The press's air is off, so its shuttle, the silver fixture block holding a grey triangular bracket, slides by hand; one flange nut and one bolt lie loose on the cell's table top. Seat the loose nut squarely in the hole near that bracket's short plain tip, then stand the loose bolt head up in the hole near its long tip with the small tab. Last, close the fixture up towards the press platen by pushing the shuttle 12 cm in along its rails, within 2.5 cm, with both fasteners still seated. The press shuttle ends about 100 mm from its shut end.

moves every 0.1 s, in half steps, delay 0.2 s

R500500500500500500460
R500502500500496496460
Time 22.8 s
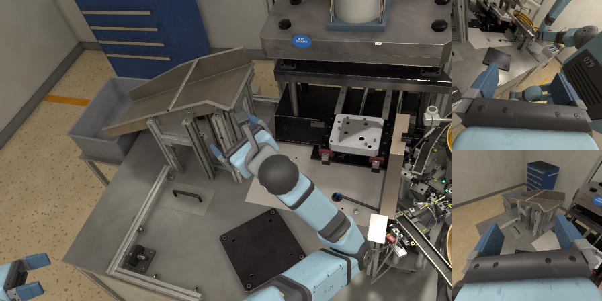C548 R464664399448520583581481556094e522749362 L330714351595515528531466411094e264774267

R501506502499490492466
R502510506499482487500
R503512507501476480500
R505516507502474478500
R507520508504472477500
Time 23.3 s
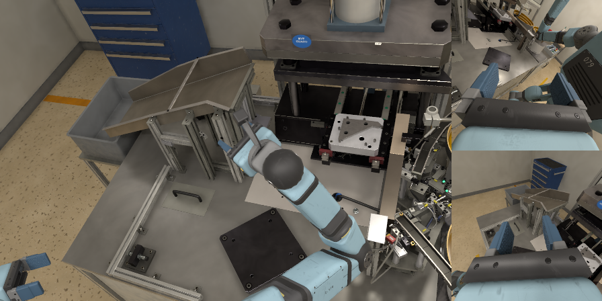C548 R464665400441525577573474564054e522749361 L330714351595515528531466411094e264774267

R509528512507472478500
R513534517507474478500
R521546522511476479500
R530560527514476482500
R537572535517484487500
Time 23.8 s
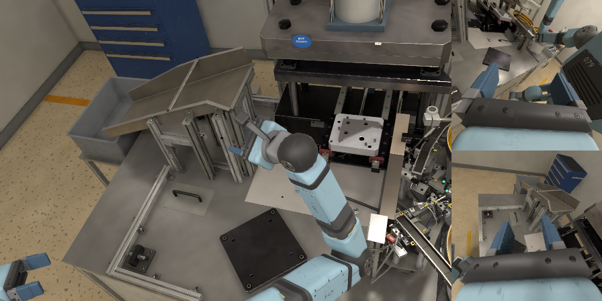C548 R467673403430535562547457577052e522752359 L330714351595515528531466411094e264774267

R543580539519494493500
R545582541516504498500e447576450
R545582541516512503500e442574447
R545582541515518507500
R548584542514524510500
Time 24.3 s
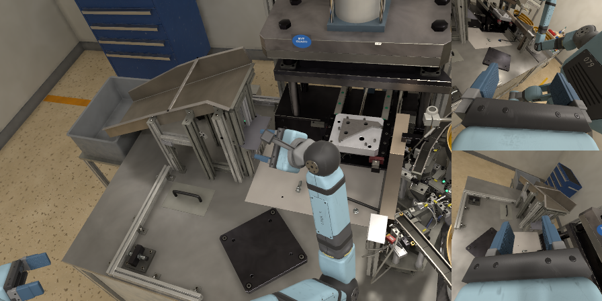C548 R479694413428531562537442572052e512770347 L330714351595515528531466411094e264773267

R549582539515528511500
R548580537514530514500e421554449
R546578536514532514500e417546457
R545574534514532514500e419538460
R544572532514532514500e420530468
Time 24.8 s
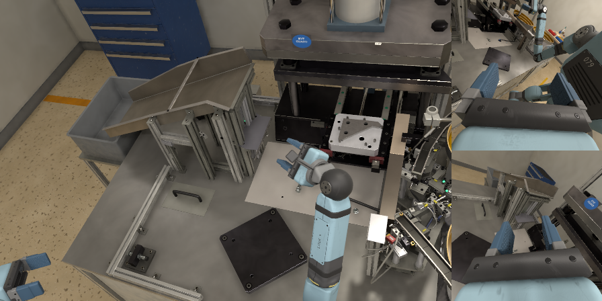C548 R492717424443513581559438552052e493788332 L330714351595515528531466411094e264774267

R544570531511534513500e420524475
R542568531511534513500e423518482
R543566529513532512500e425512488
R542566527513532512500
R542566527513534512500
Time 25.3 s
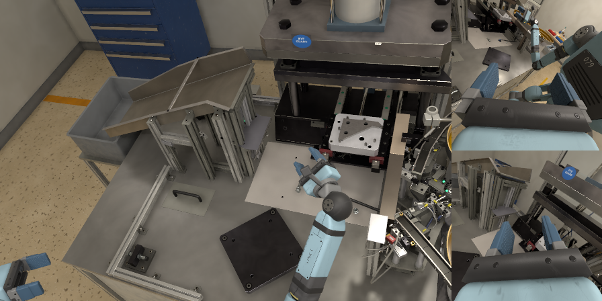C548 R504737433470497595578441523052e471796323 L330714351595515528531466411094e264774267

R544566526513534512500
R543568524513534512500e438496513
R543568522511534513500
R541568523511534513500
R543568522511534513500e459490526
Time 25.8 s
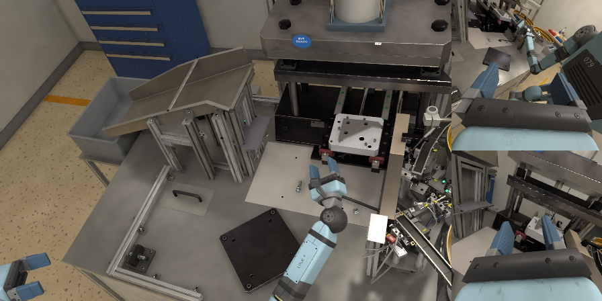C548 R516757439501484599586450490052e453796323 L330714351595515528531466411094e264774267

R545570522511534513500e460486536
R544574520509534514500e458480548
R544574520508534514500e454472565
R543574518506534515500e454462577
R542576516505534518500e461454583
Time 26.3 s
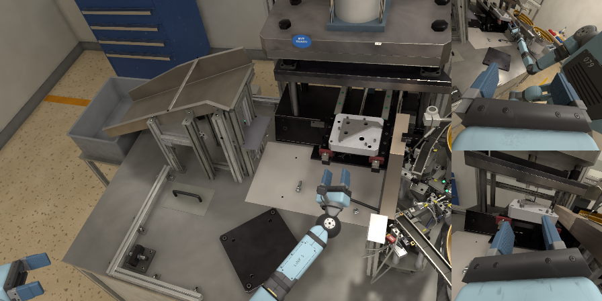C548 R530779445537476590582463456052e439791335 L330714351595515528531466411094e264774267

R539576513501532521500e472452583
R538574511498530522500e482454577
R533570509497526525500e492458565
R527566505494522528500e500464551
R524560502490520530500e503476535
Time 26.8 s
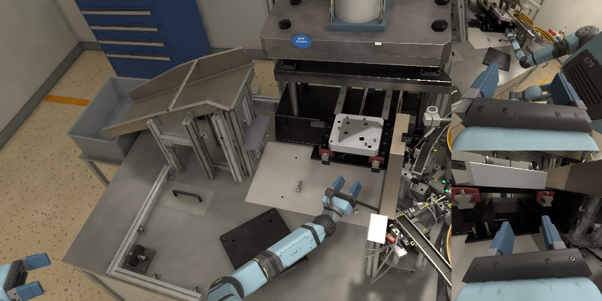C548 R539799448563484576572476435052e433782352 L330714351595515528531466411094e264774267

R519552499489516532500e505488519
R516546496487512533500
R513540495484508532500
R512532493483506530500
R505526492485506527500e588580388
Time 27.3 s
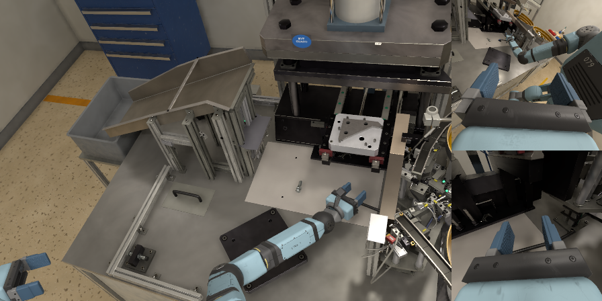C548 R545814448574512566567490426052e434776360 L330714351595515528531466411094e264773267

R496528491487502526500
R495524493485500527500
R496524491481498529500e571518456
R496522491480498531500e580514457
R498518488479496529500e586510461
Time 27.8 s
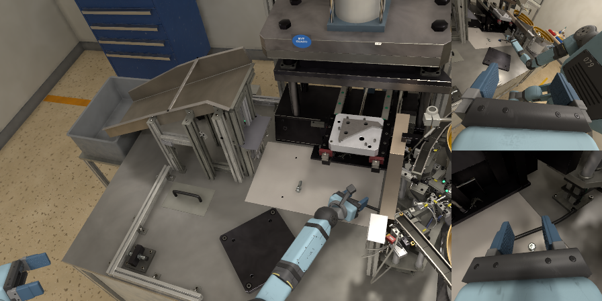C548 R545822445570541559566496425052e453792338 L330714351595515528531466411094e264774267

R496514489478494527500e579502470
R494510489479494525500e568496481
R495506491484496521500e551496489
R498502494490498514500e534496494
R501500497496498506500
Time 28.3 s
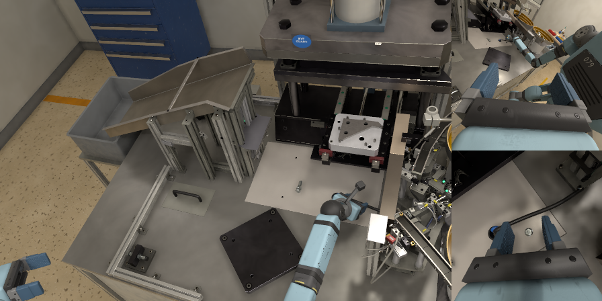C548 R544826442553568551569499428052e474793329 L330714351595515528531466411094e264774267

hold
hold
hold
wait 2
R503506501500508500485
R504512505501516497500
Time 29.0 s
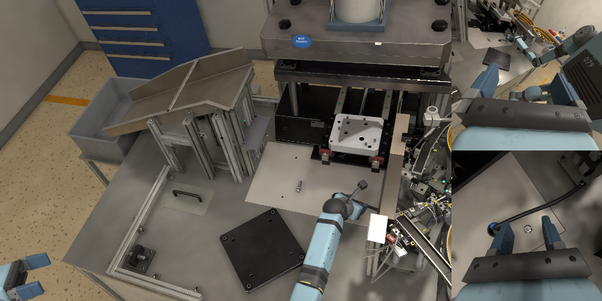C548 R544826442550572549570500429052e478793328 L330714351595515528531466411094e264774267

R503518507502520495500
R503520507503524497500
R502518506503522497500
R502516506501518497500
R503516503501512497500
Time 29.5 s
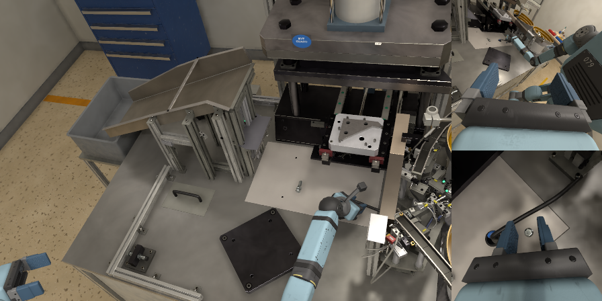C548 R545830443559569541557500418037e474792334 L330714351595515528531466411094e264774267

R503516501501506497500
R499518498500502500500
R500514500
R500510500
hold
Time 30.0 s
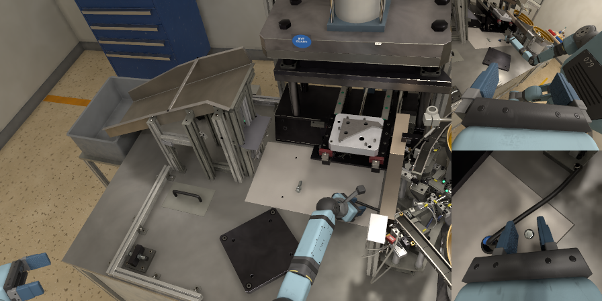C548 R545835444563568537550500414037e472791337 L330714351595515528531466411094e264774267

hold
R500500500500500500463
hold
hold
hold
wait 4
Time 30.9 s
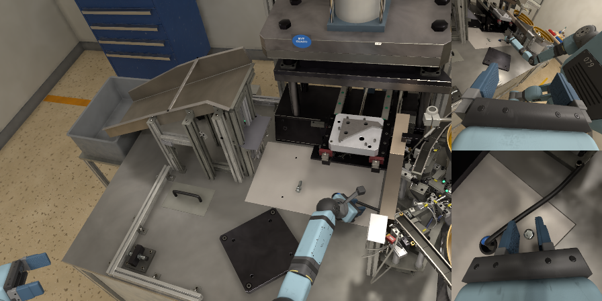C548 R545836444563568537550500414021e472791337 L330714351595515528531466411094e264774267

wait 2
R495478498498502501500e485502501
R488454496497504503500
R482430498498506505500
R478412500498506507500
R480406503497506508500e477494519
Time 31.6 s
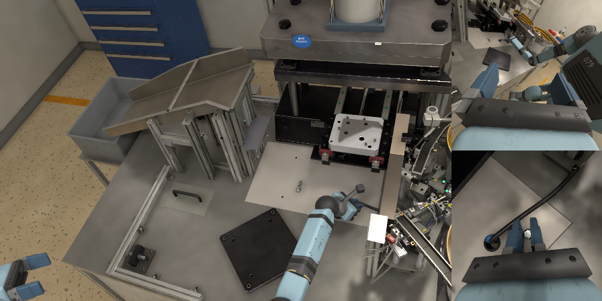C548 R544831443563569535549500413015e470791338 L330714351595515528531466411094e264774267

R483404506497506508500e480488531
R485402512495506508500e489482538
R489402515495506508500e494478545
R493402520497506508500e497474555
R495404527497504508500e501468559
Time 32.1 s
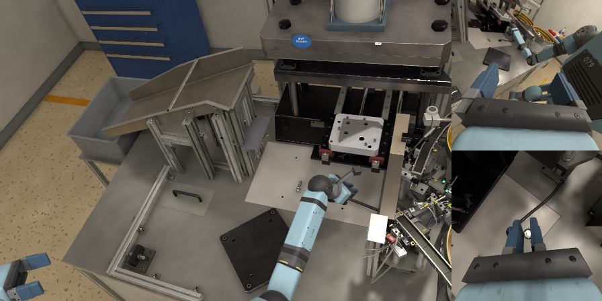C548 R539805444559575530544501410015e465789343 L330714351595515528531466411094e264774267

R498406535497504508500e508460566
R502410540497504508500e514452570
R504416550495502508500e517444573
R507422559497502508500e520436576
R514436570497500508500e524430574
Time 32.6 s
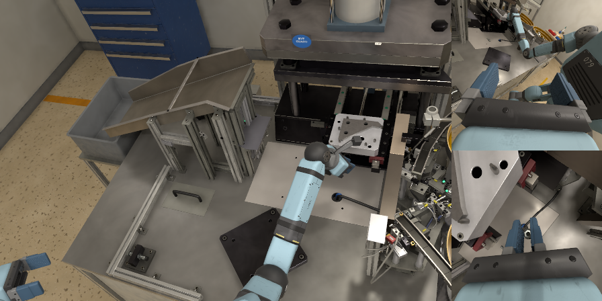C548 R538779452554580525540501408015e466779360 L330714351595515528531466411094e264774267

R516454582497498508500e527424571
R516478586498496505500e528426562
R515498584501494502500e527432550
R511510564503494501500
R507512542
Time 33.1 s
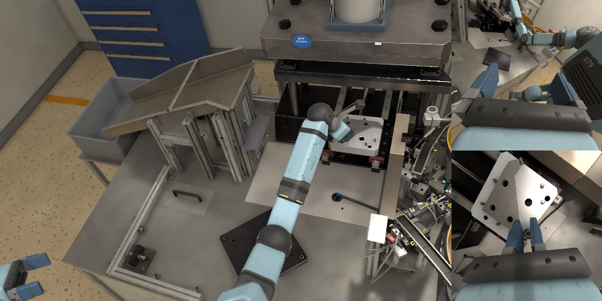C548 R541764473549585521541499409015e474759380 L330714351595515528531466411094e264774267

R503510520500498500500
R500504506500498500500
hold
hold
hold
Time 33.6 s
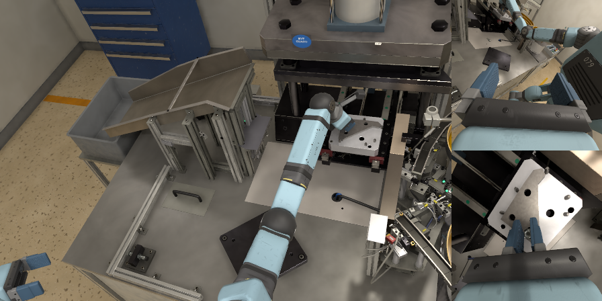C548 R543766483547585523543500410015e477751386 L330714351595515528531466411094e264774267

R501508497
R504514499
R504512500
R504508500
R503504501
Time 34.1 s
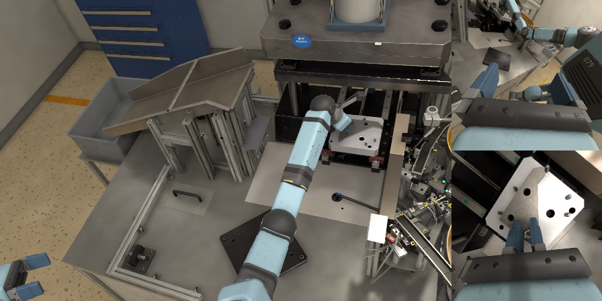C548 R544768483547585523544500410015e478751385 L330714351595515528531466411094e264774267

R503502503501500497500
R501502502506500487500
R497502499512500476500
R495500498515500471500
R494500496515500471500
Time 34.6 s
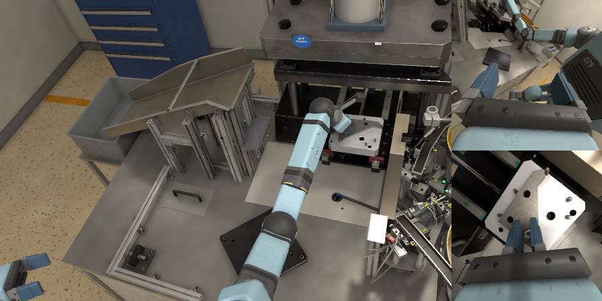C548 R544769483553581526544500410015e478753384 L330714351595515528531466411094e264774267

R495502498508500482500
hold
R498502501500500500500
hold
hold
R500502500500500500515
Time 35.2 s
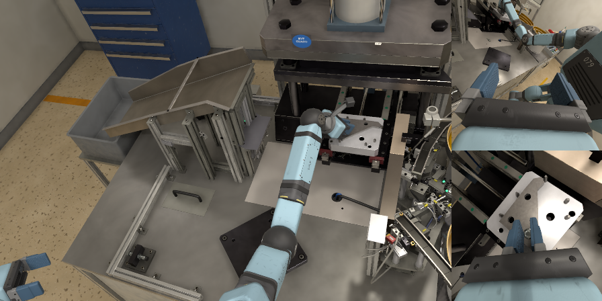C548 R543768482566568532544500410015e476761378 L330714351595515528531466411094e264774267

hold
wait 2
R500500500
hold
R499496496501502504500
R494490489505508509500
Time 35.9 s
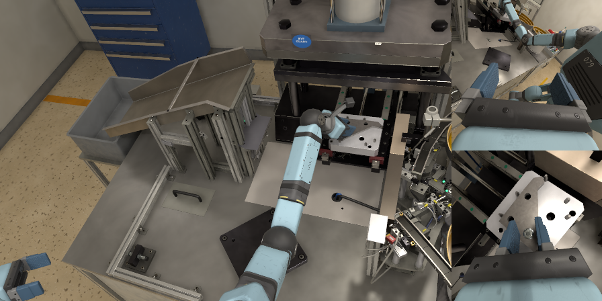C548 R543769482566568532544500410030e476762378 L330714351595515528531466411094e264774267

R487484483509516514517e474500505
R483482479513520518500
R478484476515522522500
R478488476515524522500
R477492479515526522500
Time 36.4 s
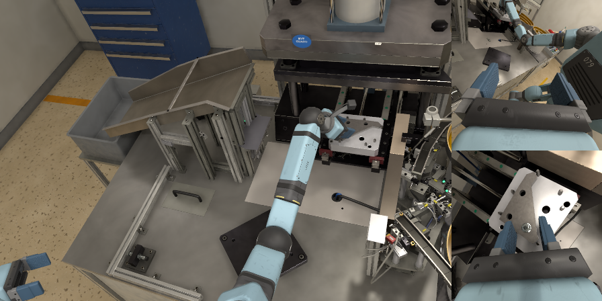C548 R541766479562572530534511406048e472762378 L330714351595515528531466411094e264774267

R475494479515526522500
R473500480515526522500
R473504480514526520500
R472506483514526520500
R470508483514528520500
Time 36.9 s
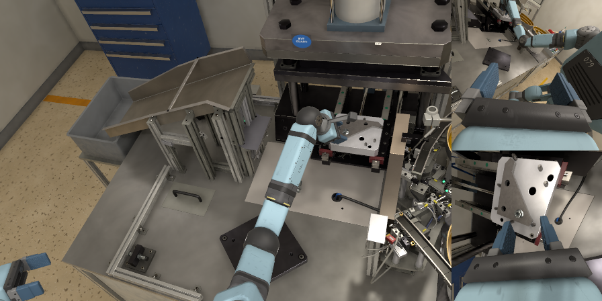C548 R534764473552580528506530405047e463762379 L330714351595515528531466411094e264774267

R470510483512528521500e456494504
R470514483512528521500
R469516486512528519500
R469520486510528520500
R469522486510530520500
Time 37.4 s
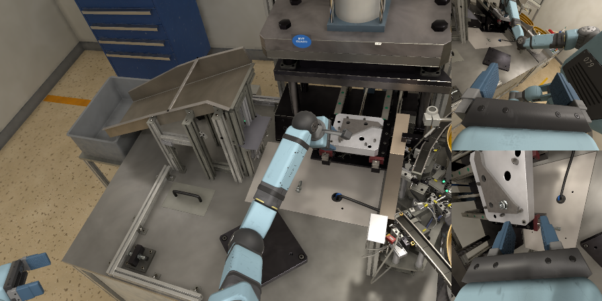C548 R526766468543586527474541412047e451762379 L330714351595515528531466411094e264774267

R470524488510530520500
R468526489509530518500
R468528489507530519500
R469530491507530519500
R469534492507530519500
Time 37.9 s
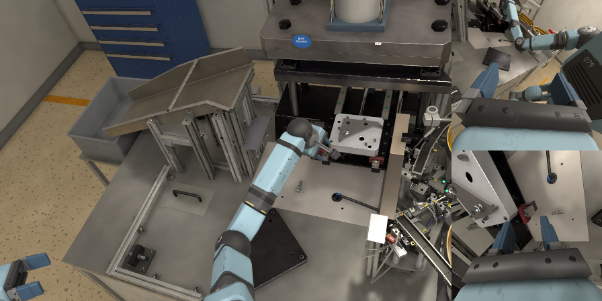C548 R517773464534591525443541428047e442761378 L330714351595515528531466411094e264774267

R469536492505532519500
R469538492505532518500e468490499
R470540494505532518500
R468544495505532518500
R471546496504532516500
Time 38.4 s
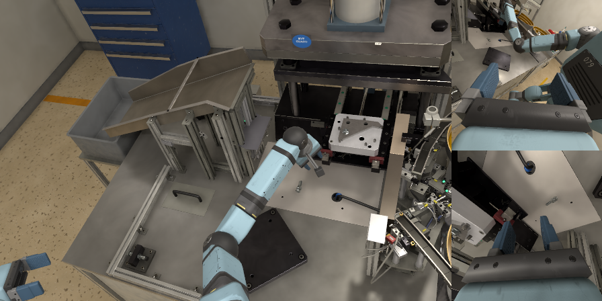C548 R508782462524594522418532452047e433760378 L330714351595515528531466411094e264774267

R471550498501532515500
R472552500501534515500
R473554502501534515500
R474558504499534515500
R474564505499534515500
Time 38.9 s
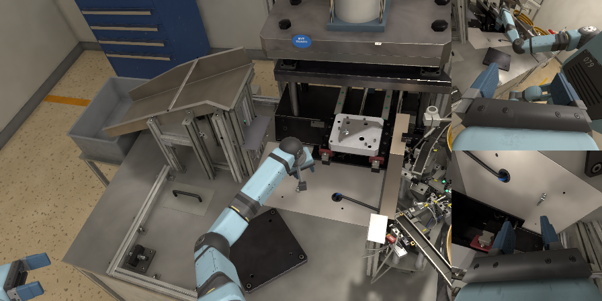C548 R500796461516597519404520482047e428759377 L330714351595515528531466411094e264774267

R478568509501534513500e502494506
R480572510500534511500
R482578515498534511500
R487584518498532511500
R492574518499526509500
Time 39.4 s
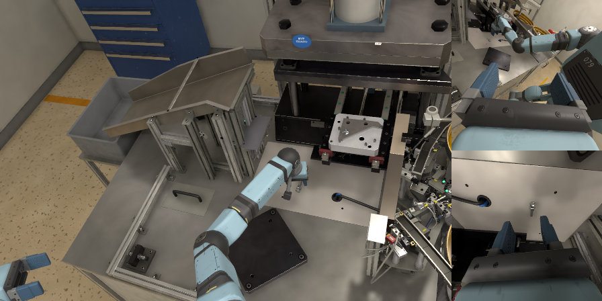C548 R493814463509599515401507515047e428758378 L330714351595515528531466411094e264774267

R495554515500520504500
R499530509501512502500
R501512502
hold
hold
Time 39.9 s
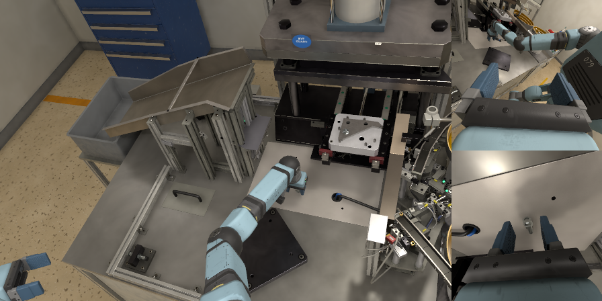C548 R491831468505599512407500537047e438759380 L330714351595515528531466411094e264774267

hold
hold
R503516501500496500492
R504530500500492500500
R506530500
R502524499501498502500
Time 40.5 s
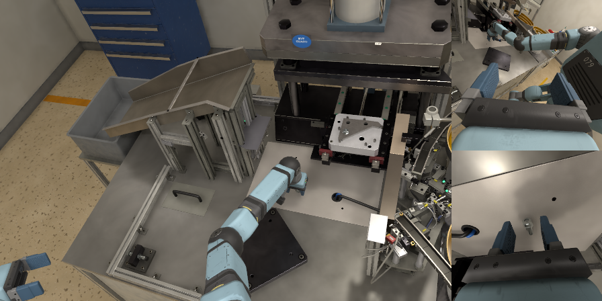C548 R491833468505599512407500536042e439759380 L330714351595515528531466411094e264774267

R500522500
R500518500
R500512500
R500504500
hold
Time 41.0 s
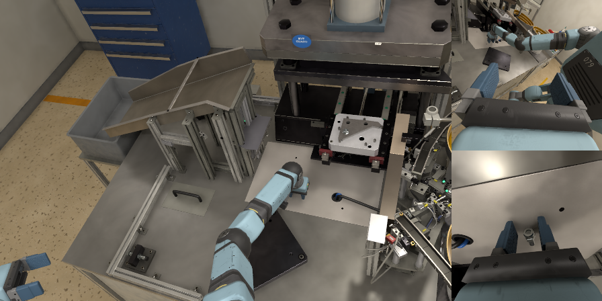C548 R492840468504599512406500533039e444761380 L330714351595515528531466411094e264774267

R500500500500500500461
hold
hold
hold
hold
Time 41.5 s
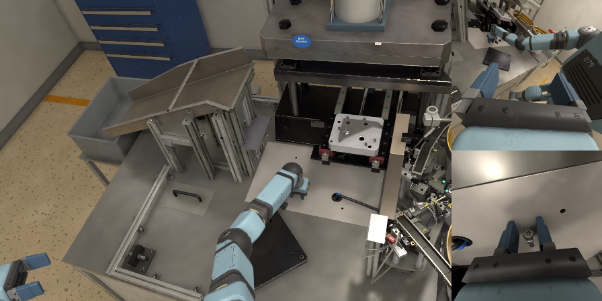C548 R492841468504599512406500533023e444761380 L330714351595515528531466411094e264774267

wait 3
R500476496501492497500e476496498
R503450490502482495500e455496494
R506426487503474492500e447496490
R510412488505470490500
R515412488504468488500
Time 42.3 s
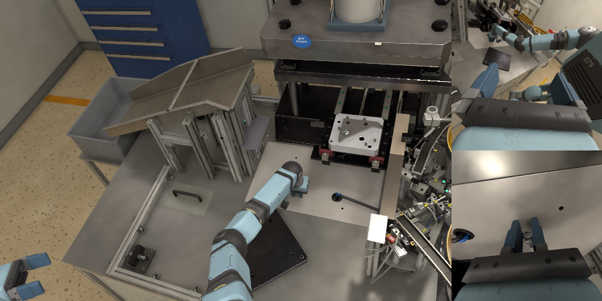C548 R492835467505599514404501527019e439760379 L330714352595515528531466411094e264774267

R519418488504466488500
R522422491501466487500
R524426495501466487500e491498499
R526430496503466486500e496498501
R528434496503466484500e502502499
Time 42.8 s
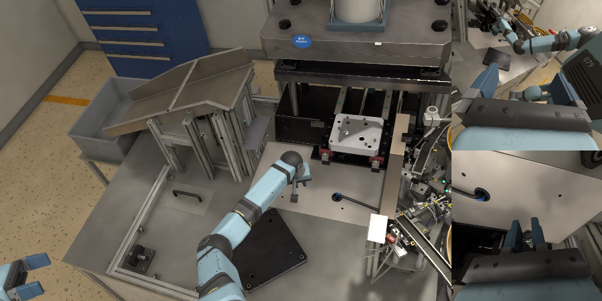C548 R497812463511598519401512496019e430760376 L330714351595515528531466411094e264774267

R529438498501468485500e509502501
R530440501501468485500e514502503
R533442502500468483500
R533446502500468483500
R533448502498468484500
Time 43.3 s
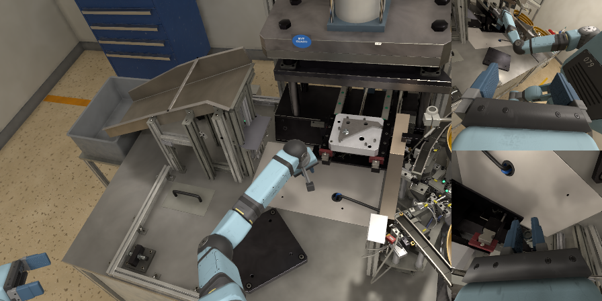C548 R505794462517595525410526465019e431761376 L330714351595515528531466411094e264774267

R536450504498468484500
R536454505497468482500
R535456508497468482500
R535456508497470482500e531500508
R537458507497470480500e533500507
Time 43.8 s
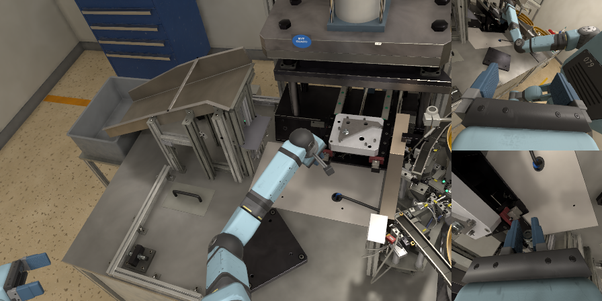C548 R515778464525592530433539437019e440762377 L330714351595515528531466411094e264774267

R536462510497470480500e536502505
R538464511497470480500e540502504
R538466511495470481500e542500503
R539468513495470481500e543498505
R539470513494472479500
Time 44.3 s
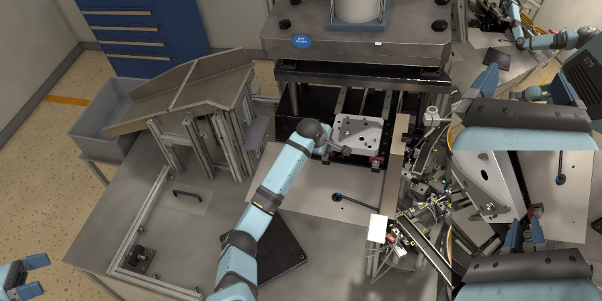C548 R526767466533588535463546419019e451762379 L330714351595515528531466411094e264774267

R538470516494472479500
R538472516492472479500
R538476516492472479500
R539478517494472479500
R538480520494472479500
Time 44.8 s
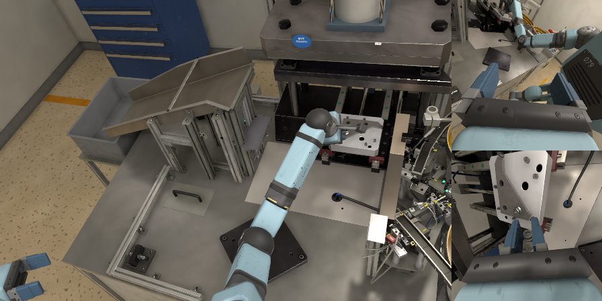C548 R536759470540583539496544410019e464762380 L330714351595515528531466411094e264774267

R538482522491472478500
R538486522491472478500e541490502
R537488524491474478500
R535490525491474476500
R536494527491474476500
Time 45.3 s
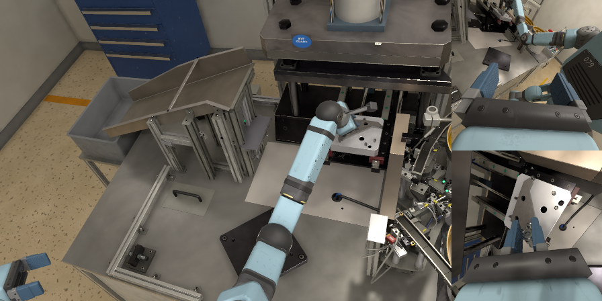C548 R546755476545578543526535410019e474760380 L330714351595515528531466411094e264774267

R537498529491474478500
R535502531491474478500
R534504534491474476500
R531510537491474478500e532476505
R529512536494476479500
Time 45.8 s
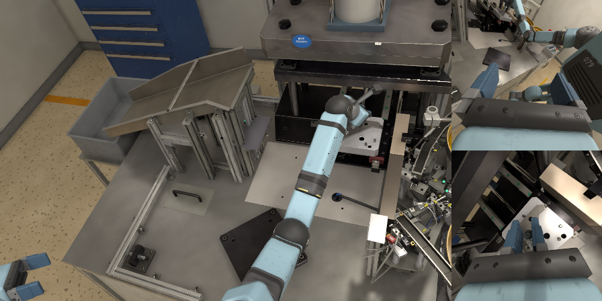C548 R556754484551572548554517418019e487755380 L330714351595515528531466411094e264774267

R520512531495482482500
R512512521498488488500
R506506511
R501500502500498500500
hold
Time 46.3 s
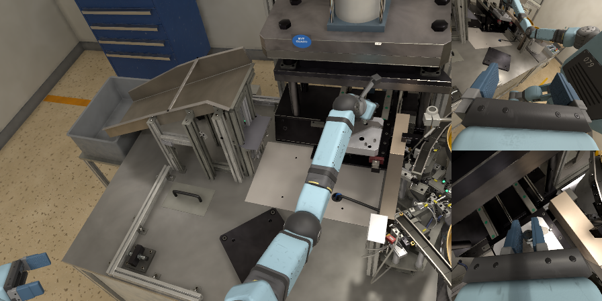C548 R563757492554565554571500429019e494750381 L330714351595515528531466411094e264774267

hold
hold
R501508504501500497500
R505512507
R505512507
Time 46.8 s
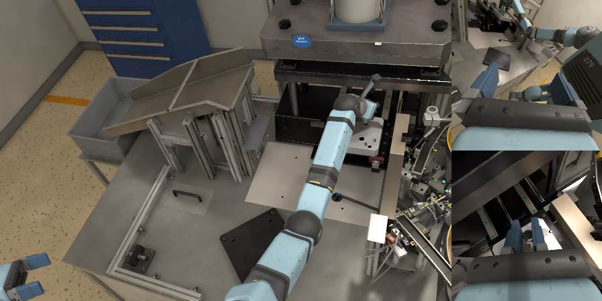C548 R564757493553565554571500430019e494749381 L330714351595515528531466411094e264774267

R504508505
R503506503
R503504501503500497500
R499500496511500489500
R493496492520500480500
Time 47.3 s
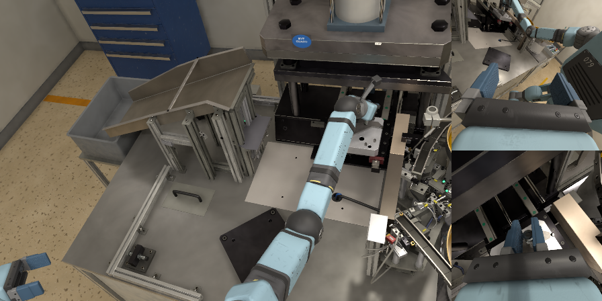C548 R565760494554564554571500430019e495748381 L330714351595515528531466411094e264774267

R489496489523500476500
R487498488525500476500e484552463
R487500488523500476500e483548466
R487502488522500479500e484542468
R489506487519500482500
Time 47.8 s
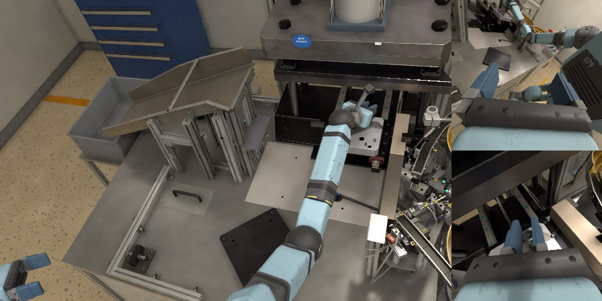C548 R563759492563543564571500430019e493760373 L330714351595515528531466411094e264773267

R489506489517500483500
R493504494511500489500
R499504498
R500504500
R500504500
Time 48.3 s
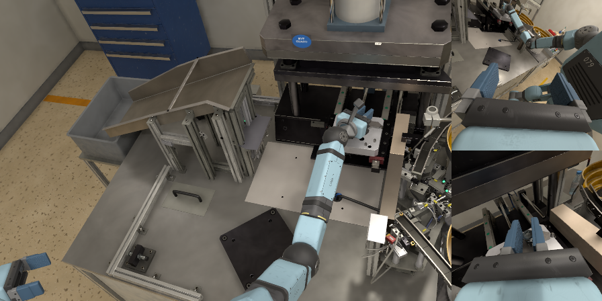C548 R560760489569521570571500430019e489768367 L330714351595515528531466411094e264774267

hold
hold
hold
R500508500
R500516500
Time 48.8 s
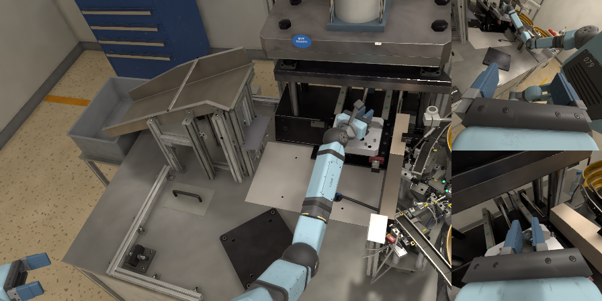C548 R560761489569521570571500430019e489768366 L330714351595515528531466411094e264774267

R500518500
R500516500500500500515
R500510500
hold
hold
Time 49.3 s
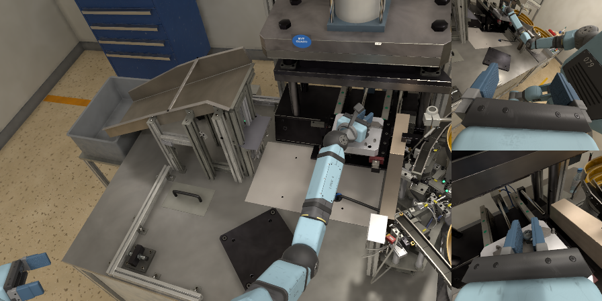C548 R560765489569521570571500430019e489769366 L330714351595515528531466411094e264774267

hold
hold
R496484495
R489468487498500501500
R476478464495500504500e492526473
R463496441492500507500e484544453
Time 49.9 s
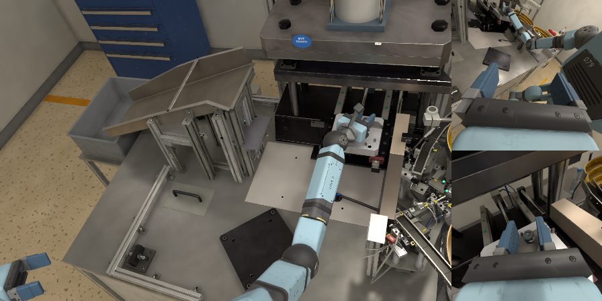C548 R560763489569521570571500430034e489769366 L330714351595515528531466411094e264774267

R453510426487498511500e486550439
R450520418484498515485e486548435
R454534419481498518500e504542430
R457550426479498519500e521534430
R466570444481498518500e507526444
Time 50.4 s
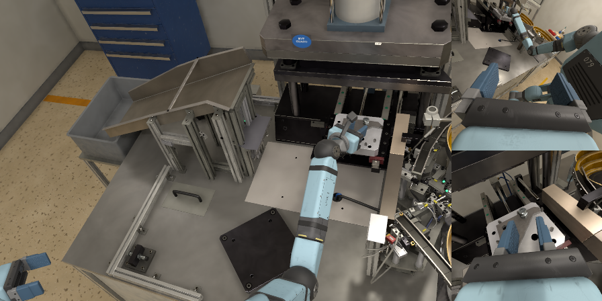C548 R548763470565535568572500431022e487782348 L330714351595515528531466411094e264774267

R476580464486498514500e490520461
R483566483490500508500
R490546495495500504500
R496524500
hold
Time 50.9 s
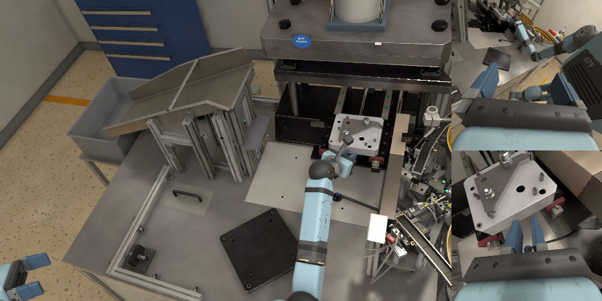C548 R540780459559551563573499432019e486787339 L330714351595515528531466411094e264774267

hold
hold
R503500507
R506500517
R508500521
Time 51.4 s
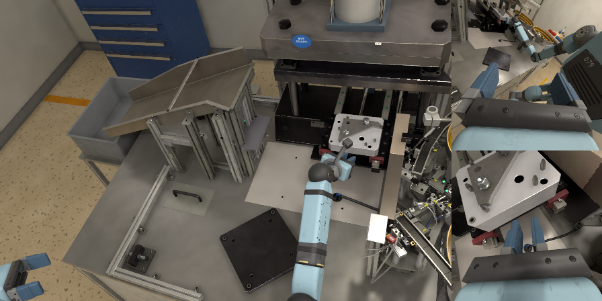C548 R540783460558552563574500432019e486787338 L330714351595515528531466411094e264774267

R508500521
R510498526
R517498539
R521498550e502476546
R520500552
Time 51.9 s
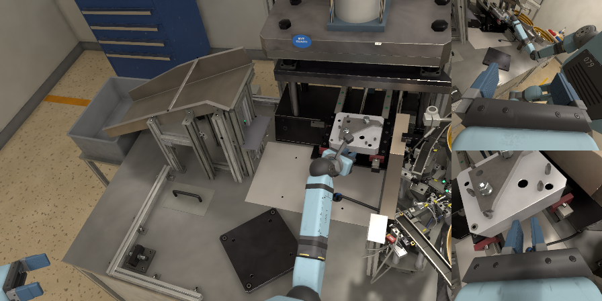C548 R542783465558552562574499432018e487785343 L330714351595515528531467411094e264774267

R520500552
R522500552
R520500552
R520500552
R520500552
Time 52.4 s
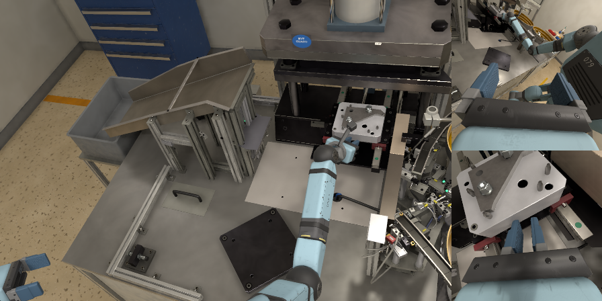C548 R546783477558552562574499432018e489778354 L330714351595515528531467411094e264774267

R519500550
R518500547
R515500539
R509500524
hold
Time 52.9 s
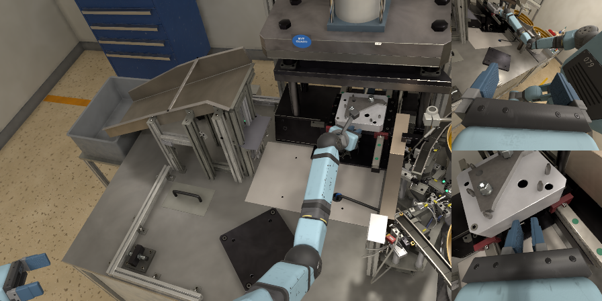C548 R551783489558552562573499432018e491769365 L330714351595515528531467411094e264774267

hold
R494494485e491516486
R486486463502500499540
R480466448509500495540
R481440445515500488540
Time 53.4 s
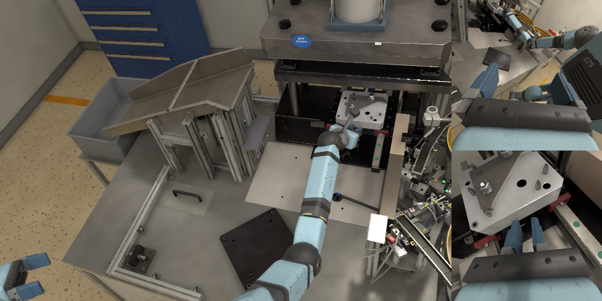C548 R550782488558552563574500432019e491768366 L330714352595515528531466411094e264774267

R486426452519502482537e494538451
R488420464522502479500e492528462
R491436476519500482500e496518474
R495454482513500489500e498510484
R499478492
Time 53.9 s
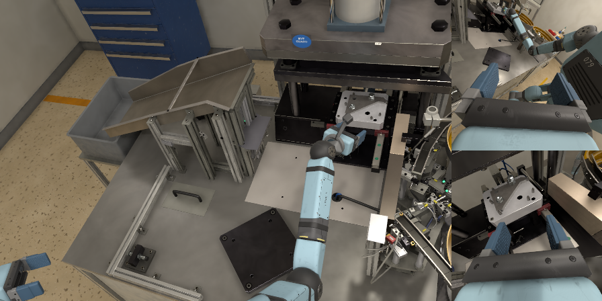C548 R546764476564533569573500432066e489779353 L330714351595515528531466411094e264774267

R499494498
hold
hold
R500498500502500499500
hold
hold
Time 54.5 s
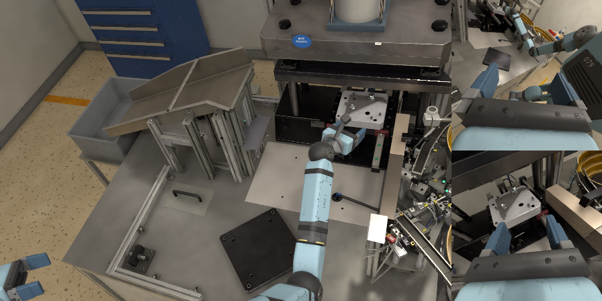C548 R545760474565528570573500432066e489780351 L330714351595515528531466411094e264774267

hold
hold
hold
hold
hold
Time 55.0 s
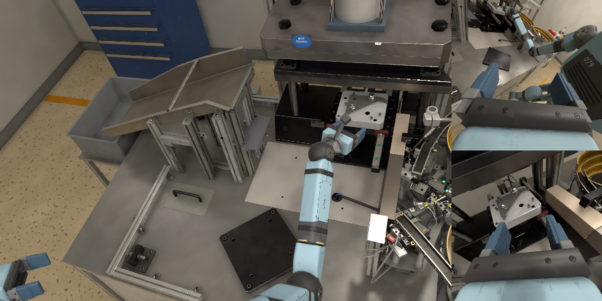C548 R545760474565528571573500432066e489780351 L330714351595515528531466411094e264773267

hold
hold
hold
hold
hold
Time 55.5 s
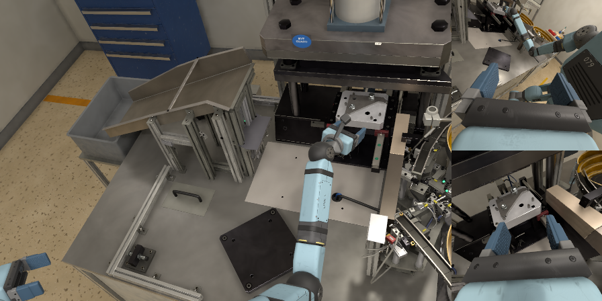C548 R545760474565528571573500432066e489780351 L330714351595515528531466411094e264773267

done
